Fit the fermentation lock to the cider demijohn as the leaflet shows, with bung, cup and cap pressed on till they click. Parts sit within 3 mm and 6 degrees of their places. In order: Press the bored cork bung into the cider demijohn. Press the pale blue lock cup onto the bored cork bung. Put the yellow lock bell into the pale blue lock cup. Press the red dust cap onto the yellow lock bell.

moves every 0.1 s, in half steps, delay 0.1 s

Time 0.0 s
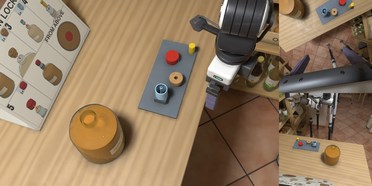C563 R532667335500600500554500584110e565639413

hold
B500503500
B500510500
B500519500
B500528500
B500533500
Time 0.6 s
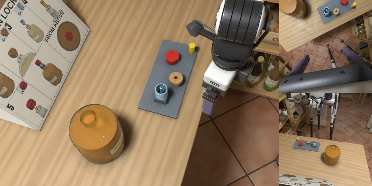C563 R528667328500600500554500584110e561639407

B500534500
B500532500
B500527500
B500519500
hold
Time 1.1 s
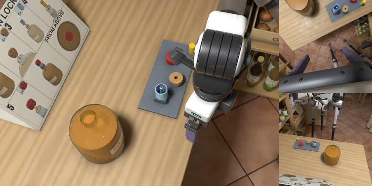C563 R520667315500600500554500584110e553639394

hold
hold
hold
hold
hold
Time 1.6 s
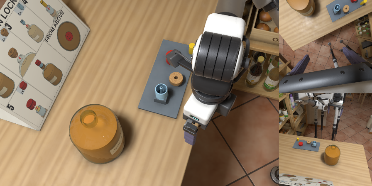C563 R520667316500600500554500584110e553639394

hold
R498514517500496500460
R494530538500490500460
R491548561500486500460e524554544
R488560576500482500500e550546552
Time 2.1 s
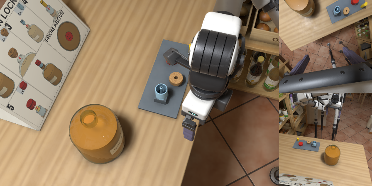C563 R519673323500600500549500587110e556646400

R488566585500478500500e573530552
R488566587500478500500e580524546
R488568587500478500500e580520538
R486568585500480502500e568530532
R486566585500480502464e567524526
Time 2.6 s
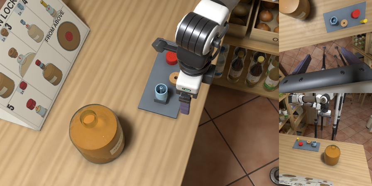C563 R516691346500600499530501595085e575654411

R486566585502478502500e558528522
R486566587502478500500e548546522
R486568587500478500500e539558520
R487566583500478502500
R488562576500480502500
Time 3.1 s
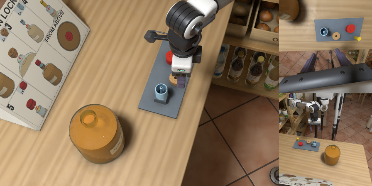C563 R513710369500600499510501599063e588667417

R489560564502488500500
R490556549502496500500
R495540532
R498524519
R498512509
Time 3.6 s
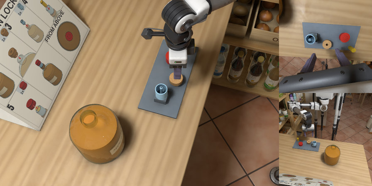C563 R511722381500600500505500600063e593675418

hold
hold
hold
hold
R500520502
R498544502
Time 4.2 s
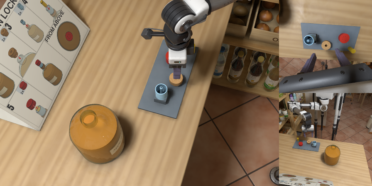C563 R511726382500600500505500600063e593676418

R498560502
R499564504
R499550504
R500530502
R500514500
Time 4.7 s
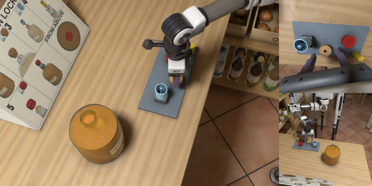C563 R511738382501600500505500600063e593682419

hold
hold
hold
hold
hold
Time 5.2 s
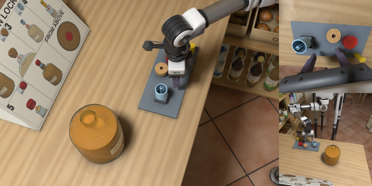C563 R511738382500600500505500600063e593683419

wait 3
R498500502498508500500
R497498503498516500500
R495498505500524500500
R493498506500532500500
R493498506500536500500
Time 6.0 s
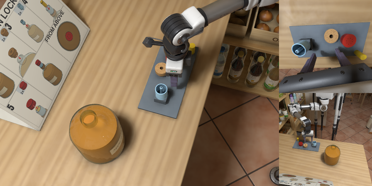C563 R510738383500600500522500598063e593682418

R493496506500536500500
R493496506500536500500
R493496506500536500500e498504500
R491496506500536500500
R491498506500536500500
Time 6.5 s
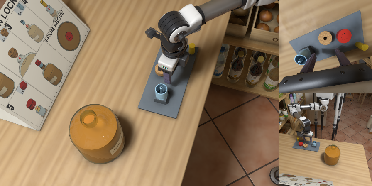C563 R508737385500600500553500585063e592682418

R493498508500538500500
R493498508500538500500
R493496506500536500500
R493496506500536500500
R493498506500536500500
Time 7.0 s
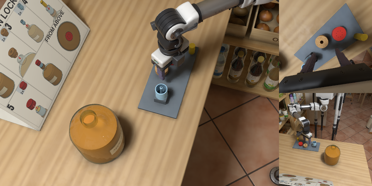C563 R506736387500600500579500562063e591681418

R493498506500536500500
R493498506500536500500
R495498505500536500500
R495500503500536500500
R495500503498536500500e496510501
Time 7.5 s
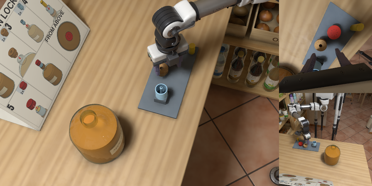C563 R504736388500600500596500528063e589680418

R495500503498536500500
R495502505500534500500
R488504511500526500500
R481508516500518500500
R481512516500510500500
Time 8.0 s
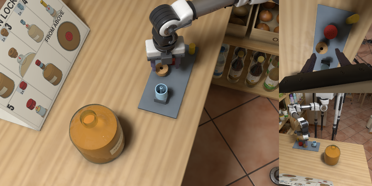C563 R501737390500600500600500505063e588682418

R485512514
R491508506
hold
hold
hold
hold
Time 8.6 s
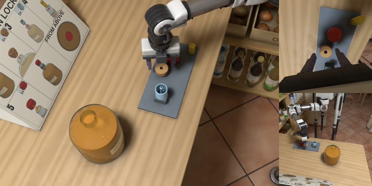C563 R499738392500600500600500504063e586683418

R500512500
R500524500
R502526500
R502520500
hold
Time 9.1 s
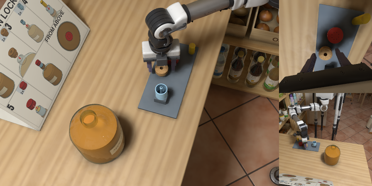C563 R500743392500600500600500504063e586685418

hold
R500500500500500500460
R500500500500500500460
R500500500500500500460
hold
R500500500500500500460
R500500500500500500460
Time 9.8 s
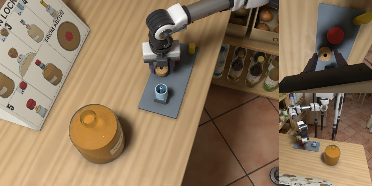C563 R500743392500600500600500504043e586685418

R500500500500500500490
R500500500500500500490
R500500500500500500490
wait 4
R500476500
R500450498
R494422493
R489406486500498500500
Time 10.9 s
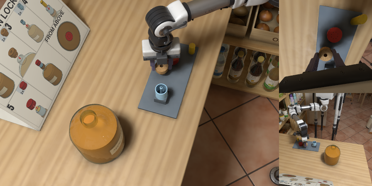C563 R500736392500600500600500504043e586680418

R478408474500488500500
R469422462500476498500
R458428450500470498500
R450430439500468500500
R447428434500466500500e432440468
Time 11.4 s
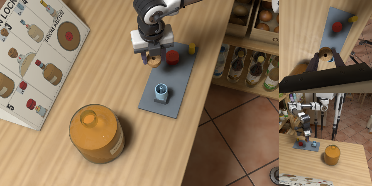C563 R490712380500600500597500524043e572668414

R444428432500466500500e432436462
R444428432500466502500
R445430434500466502500
R445434436500466500500
R447440434500466500500
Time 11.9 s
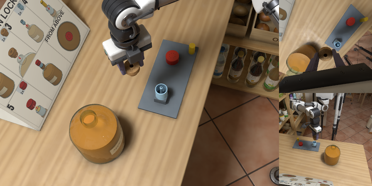C563 R476694365500600500586500551043e553655402

R447452434500466500500
R444462432500470502500
R439472427500476502500
R434480422500480500500
R439490425500482500500
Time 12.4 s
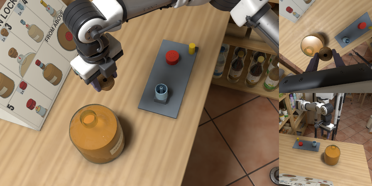C563 R461683346500600500569500572043e535651385

R447498438500484502500
R464502459500490502500
R478502474500494502500
hold
R497500497
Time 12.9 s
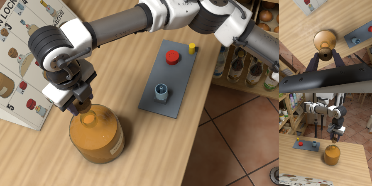C563 R450683333500600500561500579043e527651374

hold
R500500500
hold
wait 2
R502514500
R502530500
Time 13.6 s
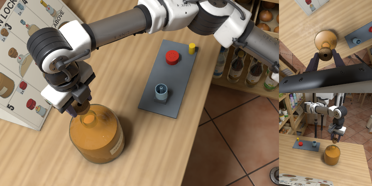C563 R451685333500600500561500579043e527651374

R502542500
R502546500
R502542500
R500532500
R500524500
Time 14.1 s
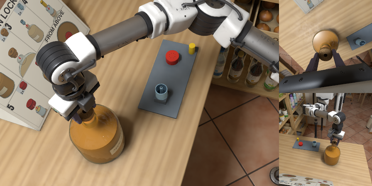C563 R451695333500600500561500579043e527656377

R500518500
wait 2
R500500500
hold
R500502500500500500509
R500508500
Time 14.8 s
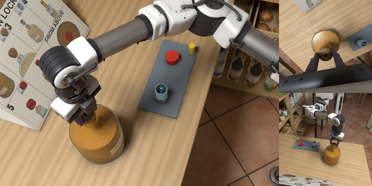C563 R451697333500600500561500579043e527658378

R500512500
R500512500
R500506500500508500500
R500502500500546500500
R500500500500588498500
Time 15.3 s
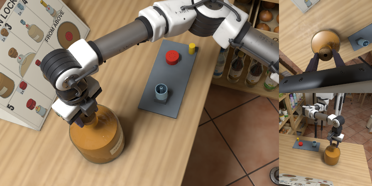C563 R451699333500600500572500570044e527658378

R500500500498608498500
R500500500500612500500
R500500500500614500500
R502500500500606500500
R500500500500566500500
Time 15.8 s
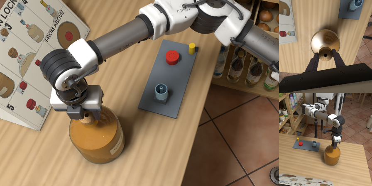C563 R451699333500600500597500477044e528655378

R500502500500524500500
R502500500500506498509
hold
R502500500500500500500
hold
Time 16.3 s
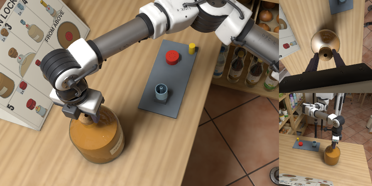C563 R451699333500600500594500466044e528654378

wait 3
R502502500500500498490
hold
R502506500
R502508500
R502512500
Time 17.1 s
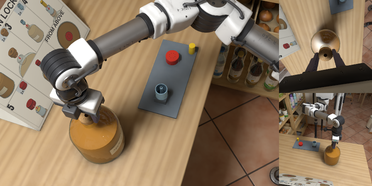C563 R451699333500600500594500466043e528654378

R502516500
R500518500
hold
hold
R502506500
R502498500
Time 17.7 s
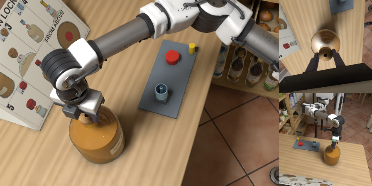C563 R451699333500600500594500466043e528654378

R502496500
hold
hold
R502496500500498500517
hold
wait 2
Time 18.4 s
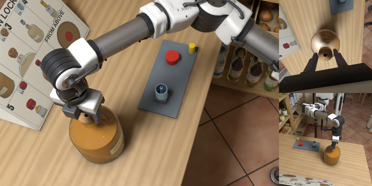C563 R451699333500600500594500466060e528654378

hold
hold
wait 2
R500478500
R505460503500500500497
R529458520
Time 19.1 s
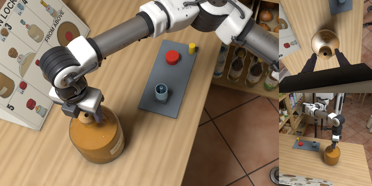C563 R451695333500600500594500467060e529652377

R557474543
R574494557
R580514558
R578538555
R571556552
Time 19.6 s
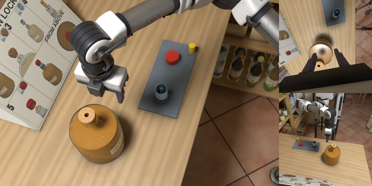C563 R471697348499600500594501467057e545651394

R566566549
R563570545
R563570545
R563570545
R561570544
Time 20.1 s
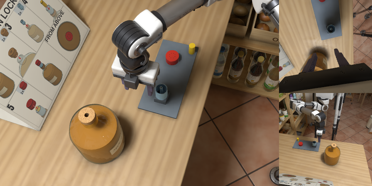C563 R487713359500600500594500467057e563660408

R558570540
R549564534
R537554527
R522538518500502500500
R514522509
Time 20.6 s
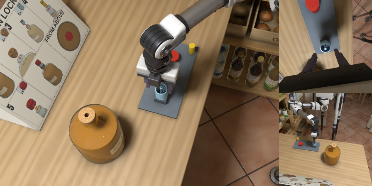C563 R498729367500600500594500466057e575667414

R505510503
hold
R500500500
hold
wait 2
R497512505
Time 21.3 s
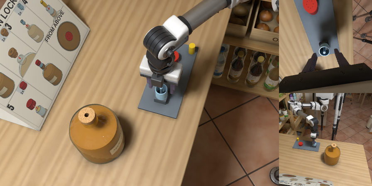C563 R499730368500600500594500466057e576668415

R495526507
R497534505
R498534502
R500526500
R500516500
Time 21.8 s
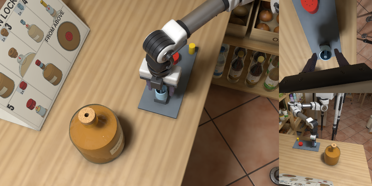C563 R498737369500600500594500466057e576672415

R500508500
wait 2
R500500500500500500460
R500500500500500500460
R500500500500500500460
hold
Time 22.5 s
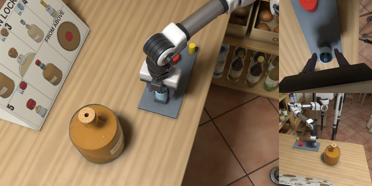C563 R498739369500600500594500466057e576672415

R500500500500500500460
R500500500500500500462
hold
hold
R502480500
R502458500
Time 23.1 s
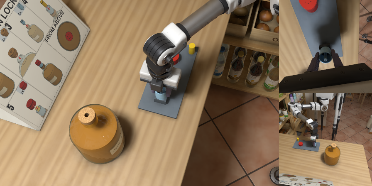C563 R498737369500600500594500466037e576671415

R500438500
R498426498
R486412491
R471406480
R458408466
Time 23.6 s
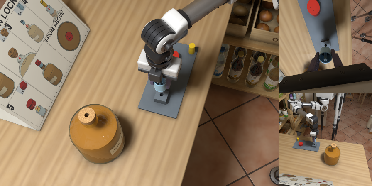C563 R496719367500600500594500466037e574661413

R448414460
R446416459
R444416459
R443416457
R439420454
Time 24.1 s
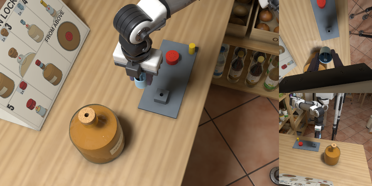C563 R481693356500600499594500466037e557649402

R434430451
R427442446
R422460441
R419474438
R426488445
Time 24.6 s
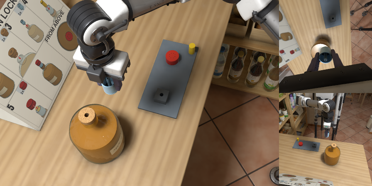C563 R461679341500600499594499466037e538644383

R439498454
R457504471
R473504481
R486502493
hold
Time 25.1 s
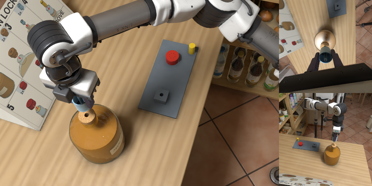C563 R451679333500600500594500466037e529644372

hold
hold
hold
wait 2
R500514500
R500530498
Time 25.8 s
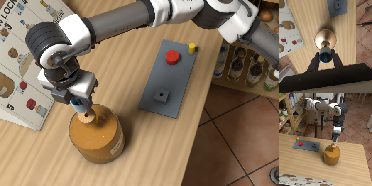C563 R451680333500600500594500466037e529645373

R498536498
R498534500
R500524500
R500516500
R500512500
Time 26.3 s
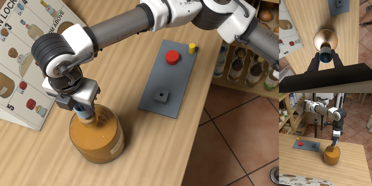C563 R451688333500600500594500466037e529648375

R500510500
R500506500
hold
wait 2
R500510498
R500520498
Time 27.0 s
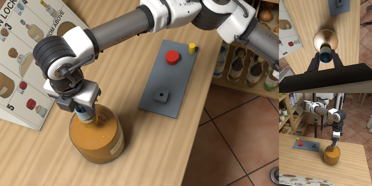C563 R451690333500600500594500466037e529649376

R500526500
R500526500
R500526500
R500530500
R500530500
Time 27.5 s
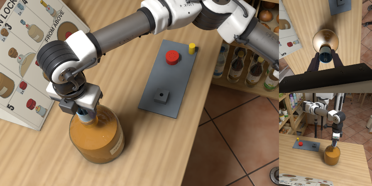C563 R451693333499600500594501466037e529650377

hold
hold
R498514500
R498500500
R500496500
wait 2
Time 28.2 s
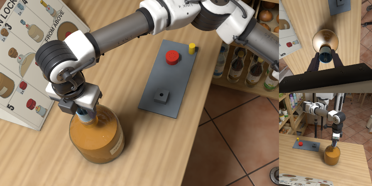C563 R451692333500600500594500466037e529650376

R500496500500498500517
hold
hold
hold
hold
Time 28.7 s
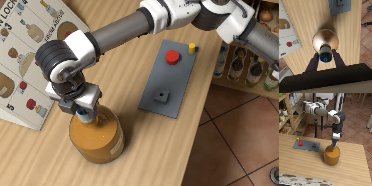C563 R451692333500600500594500467054e529650376

hold
hold
R500500500
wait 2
R500480500
R502456502500500500486
R510438510
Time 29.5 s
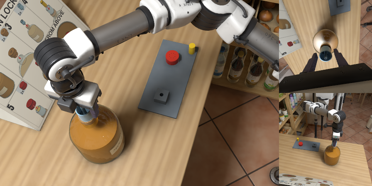C563 R451687333500600500594500467054e529648375

R524438525
R546460549
R564488568
R572510574
R572524574
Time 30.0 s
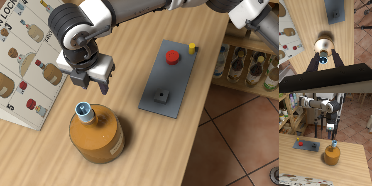C563 R463680347499600500594501467040e541644387

R567536571
R564548568
R564554566
R564554566
R561554564
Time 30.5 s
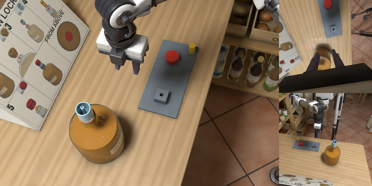C563 R481692365499600500594500467040e561650404

R561554564
R561554564502502500500
R562554566
R562554566
R561554564
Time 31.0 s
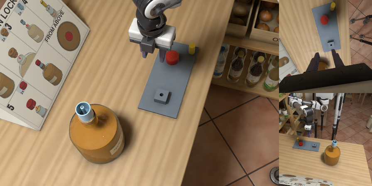C563 R498706382499600500594501466040e582659414

R561554564
R561554564
R561554564
R561556564
R559556563
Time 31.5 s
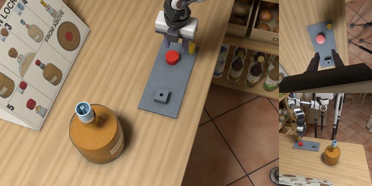C563 R514721400500600500594500466040e603668417

R554556560
R545554547
R534550535
R521536522
R511522514
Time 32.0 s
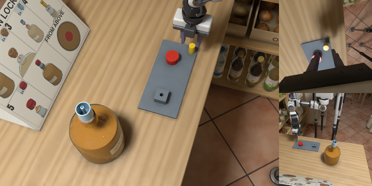C563 R525734411500600500594500466040e616675417

R504510507
hold
R500500500
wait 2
R500514500
R502526498
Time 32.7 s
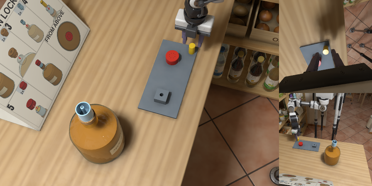C563 R526736412500600500594500466040e616677417

R502526498
R500518500
hold
R500502500
R500500500500500500460
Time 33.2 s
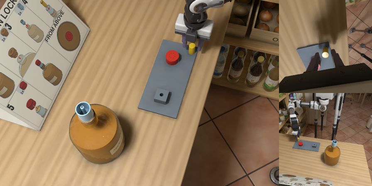C563 R526741412500600500594500466040e616678417

hold
hold
hold
hold
hold
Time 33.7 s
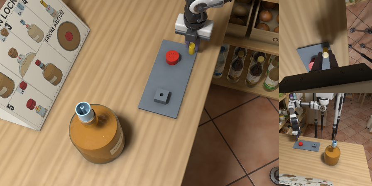C563 R526741412500600500594500466020e616679417

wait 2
R500478500
R500454500
R497428495
R489412488
R473410471
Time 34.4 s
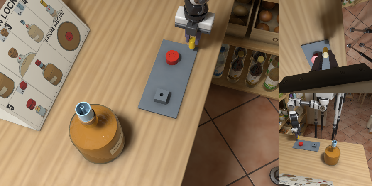C563 R525727410500600500594500466020e615671416

R458420456
R447432444
R441440437
R439442436
R438444434
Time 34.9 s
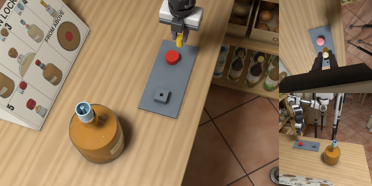C563 R511708396500600500594500466020e598660416

R439444436
R439444436
R439444436
R438444434
R439444436
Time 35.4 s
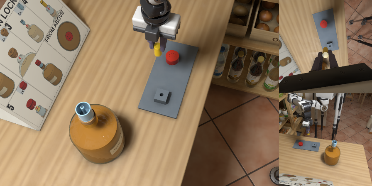C563 R494693378500600500594500466020e577650410

R439442436
R439444436
R438444434
R438448434
R436452432
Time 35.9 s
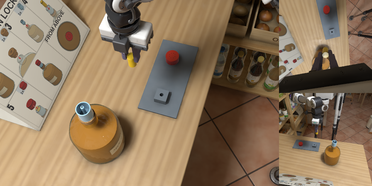C563 R478678361500600500594500466020e557641398

R432460431
R431466427
R428478426
R431486427
R439496438
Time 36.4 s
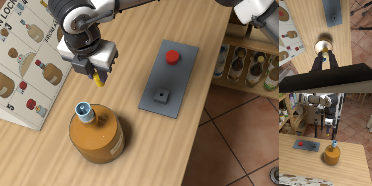C563 R459670342500600500594500466020e537639378

R450500450
R466502465
R479502478
R490502492
R498502498
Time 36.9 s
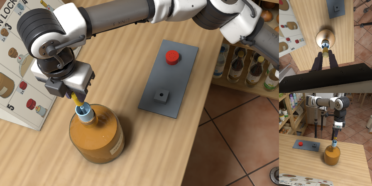C563 R451670333500600500594500466020e529640368

hold
hold
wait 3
R500514500500498500505
R500530500
R500536500
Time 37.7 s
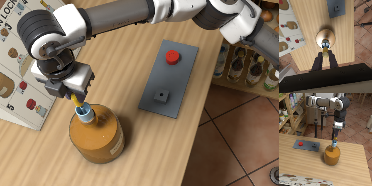C563 R451672333500600500594501467020e529641370

R498532500
R500530500
R500530500
R500530500
R500528500
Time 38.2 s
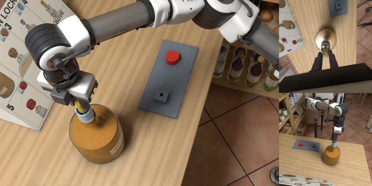C563 R451681333500600501594501467020e529644373

R500524500
R500520500
hold
hold
hold
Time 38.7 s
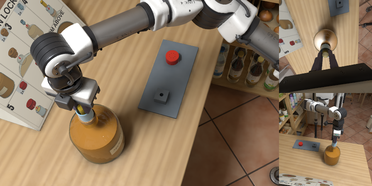C563 R451686333500600500594501467020e529646374

R500500500500500500517
hold
hold
hold
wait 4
R500478500
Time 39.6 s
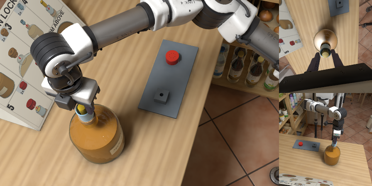C563 R451686333500600500594501467037e529646374

R505458505500500500527
R527458531
R548474561
R563496580
R567514583
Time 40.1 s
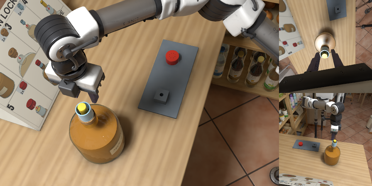C563 R458678342499600500594501467050e538642383

R565534580
R559550575
R556562570
R553568566
R553570566
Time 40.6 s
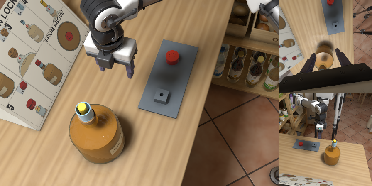C563 R474690362499600500594501467064e557648401

R553570566
R553568566
R553568566
R551570565
R551570565
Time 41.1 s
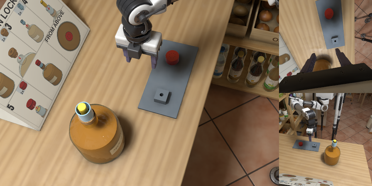C563 R490711381500600500594501467064e575658412

R553570564
R553568566
R551570565500502500500
R548570561
R540564553
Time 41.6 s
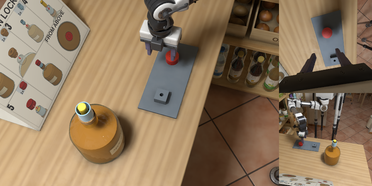C563 R502728397500600500594500466064e592668417

R531556540
R520540526
R511524514
R506512507
hold
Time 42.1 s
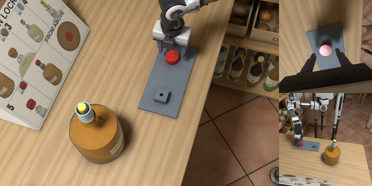C563 R509739405500600500594500466064e598673418

hold
hold
hold
R500518498
R500534498
R498536500
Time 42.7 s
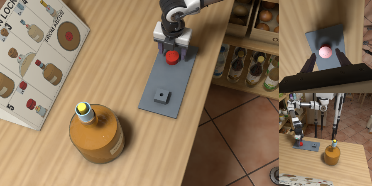C563 R509743405500600500594500466064e598675418

R498526500
R500514500
hold
hold
R500500500500500500460
R500500500500500500460
R500500500500500500460
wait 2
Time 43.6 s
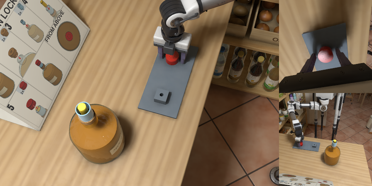C563 R509747405500600500594500466064e598677419

hold
R500500500500500500460
R500500500500500500460
R500500500500500500490
R500498500500500500490
R500498500500500500490
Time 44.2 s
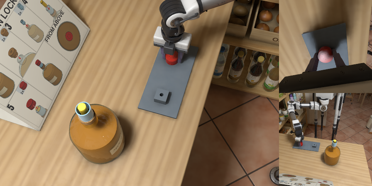C563 R509747405500600500594500466044e598677419

R500500500
hold
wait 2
R500478500
R500454500
R497428495
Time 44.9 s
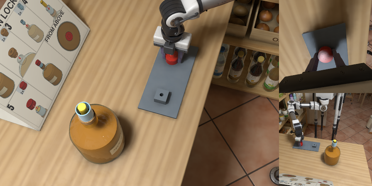C563 R509742405500600500594500466044e598674418

R491410488
R480406474
R467412460
R457422446
R452430439
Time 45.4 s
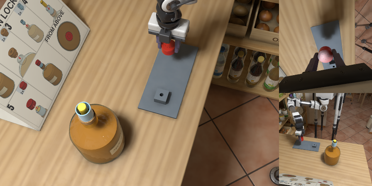C563 R502719396500600500594500466044e590662416

R449432437
R449432437
R449432437
R449432437
R449434437
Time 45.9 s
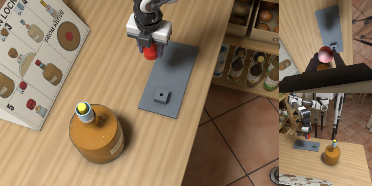C563 R490702381500600500594500466044e573652410

R449434435
R449432437
R449432437
R449436435
R446442432
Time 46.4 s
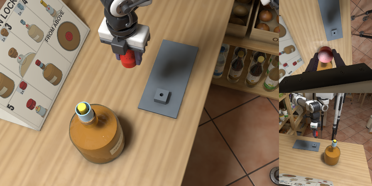C563 R475682363500600500594500466044e556643398

R441450429
R439460425
R438472422500500500500
R438482422
R444494432
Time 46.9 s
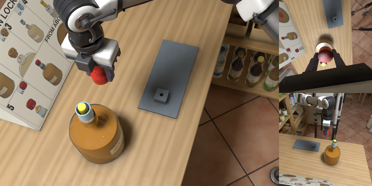C563 R460673344500600500594500466044e537639379

R455500444
R469502462
R481502478
R492502492
hold
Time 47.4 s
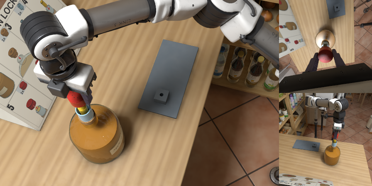C563 R451672333500600500594500466044e529640369

R500500500
hold
hold
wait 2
R500518500
R500536500
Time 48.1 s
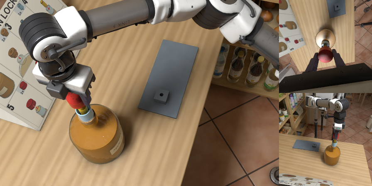C563 R451674333500600500594500466044e529641370

R498546500
R498542500
R500534500
R500526500
R500518500
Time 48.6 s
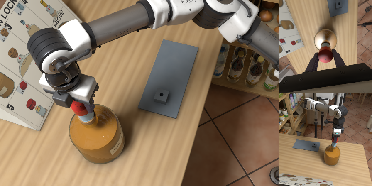C563 R450684333500600500594500466044e529645373

R500512500
R500506500
hold
hold
R500510500
R500516500
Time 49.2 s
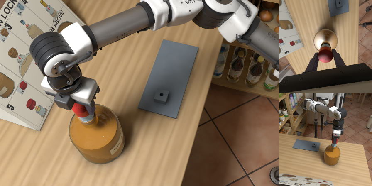C563 R451686333499600500594501466044e529646374

R500522500
R500524500
hold
hold
R498510500
R498498500
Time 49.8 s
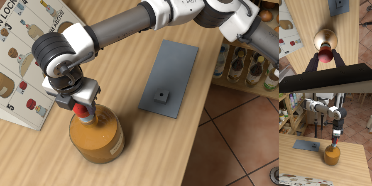C563 R451686333499600500594501466044e529646374

R500496500
hold
hold
R500496500500500500517
hold
hold
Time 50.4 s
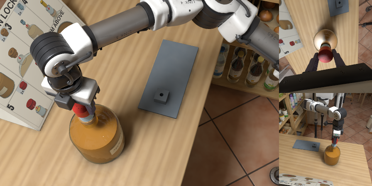C563 R451686333500600500594500466044e529646374

hold
hold
hold
R500492500
R500474500
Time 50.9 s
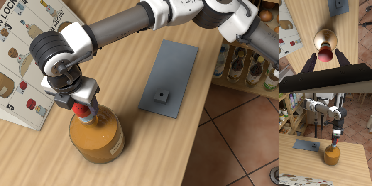C563 R451684333500600500594500466061e529645374

R506452499500500500540
R514432499500500500540
R532430497500500500540
R556444494500500500540
R566460494500500500532
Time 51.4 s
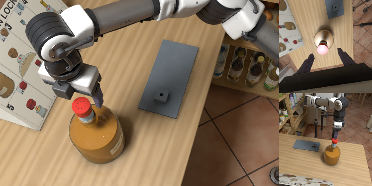C563 R457669332500600500594500466092e533638373

R560470495
R544480496
R528488498e511498512
R514494499e502506508
hold
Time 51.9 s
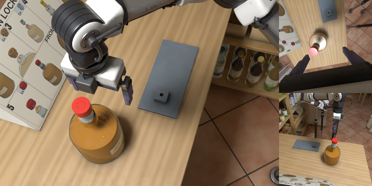C563 R468664331499600500594500466110e539635379

hold
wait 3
R500498500
hold
hold
hold
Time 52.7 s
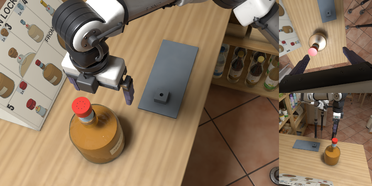C563 R468664331500600500594500466110e539635378

hold
hold
hold
hold
hold
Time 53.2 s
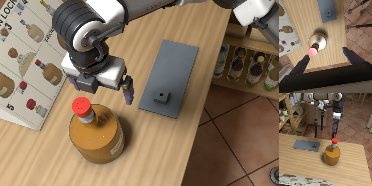C563 R468664331500600500594500466110e539635378

hold
hold
hold
hold
hold
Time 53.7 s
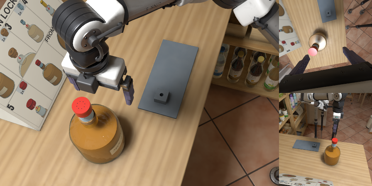C563 R468664331500600500594500466110e539635378

done
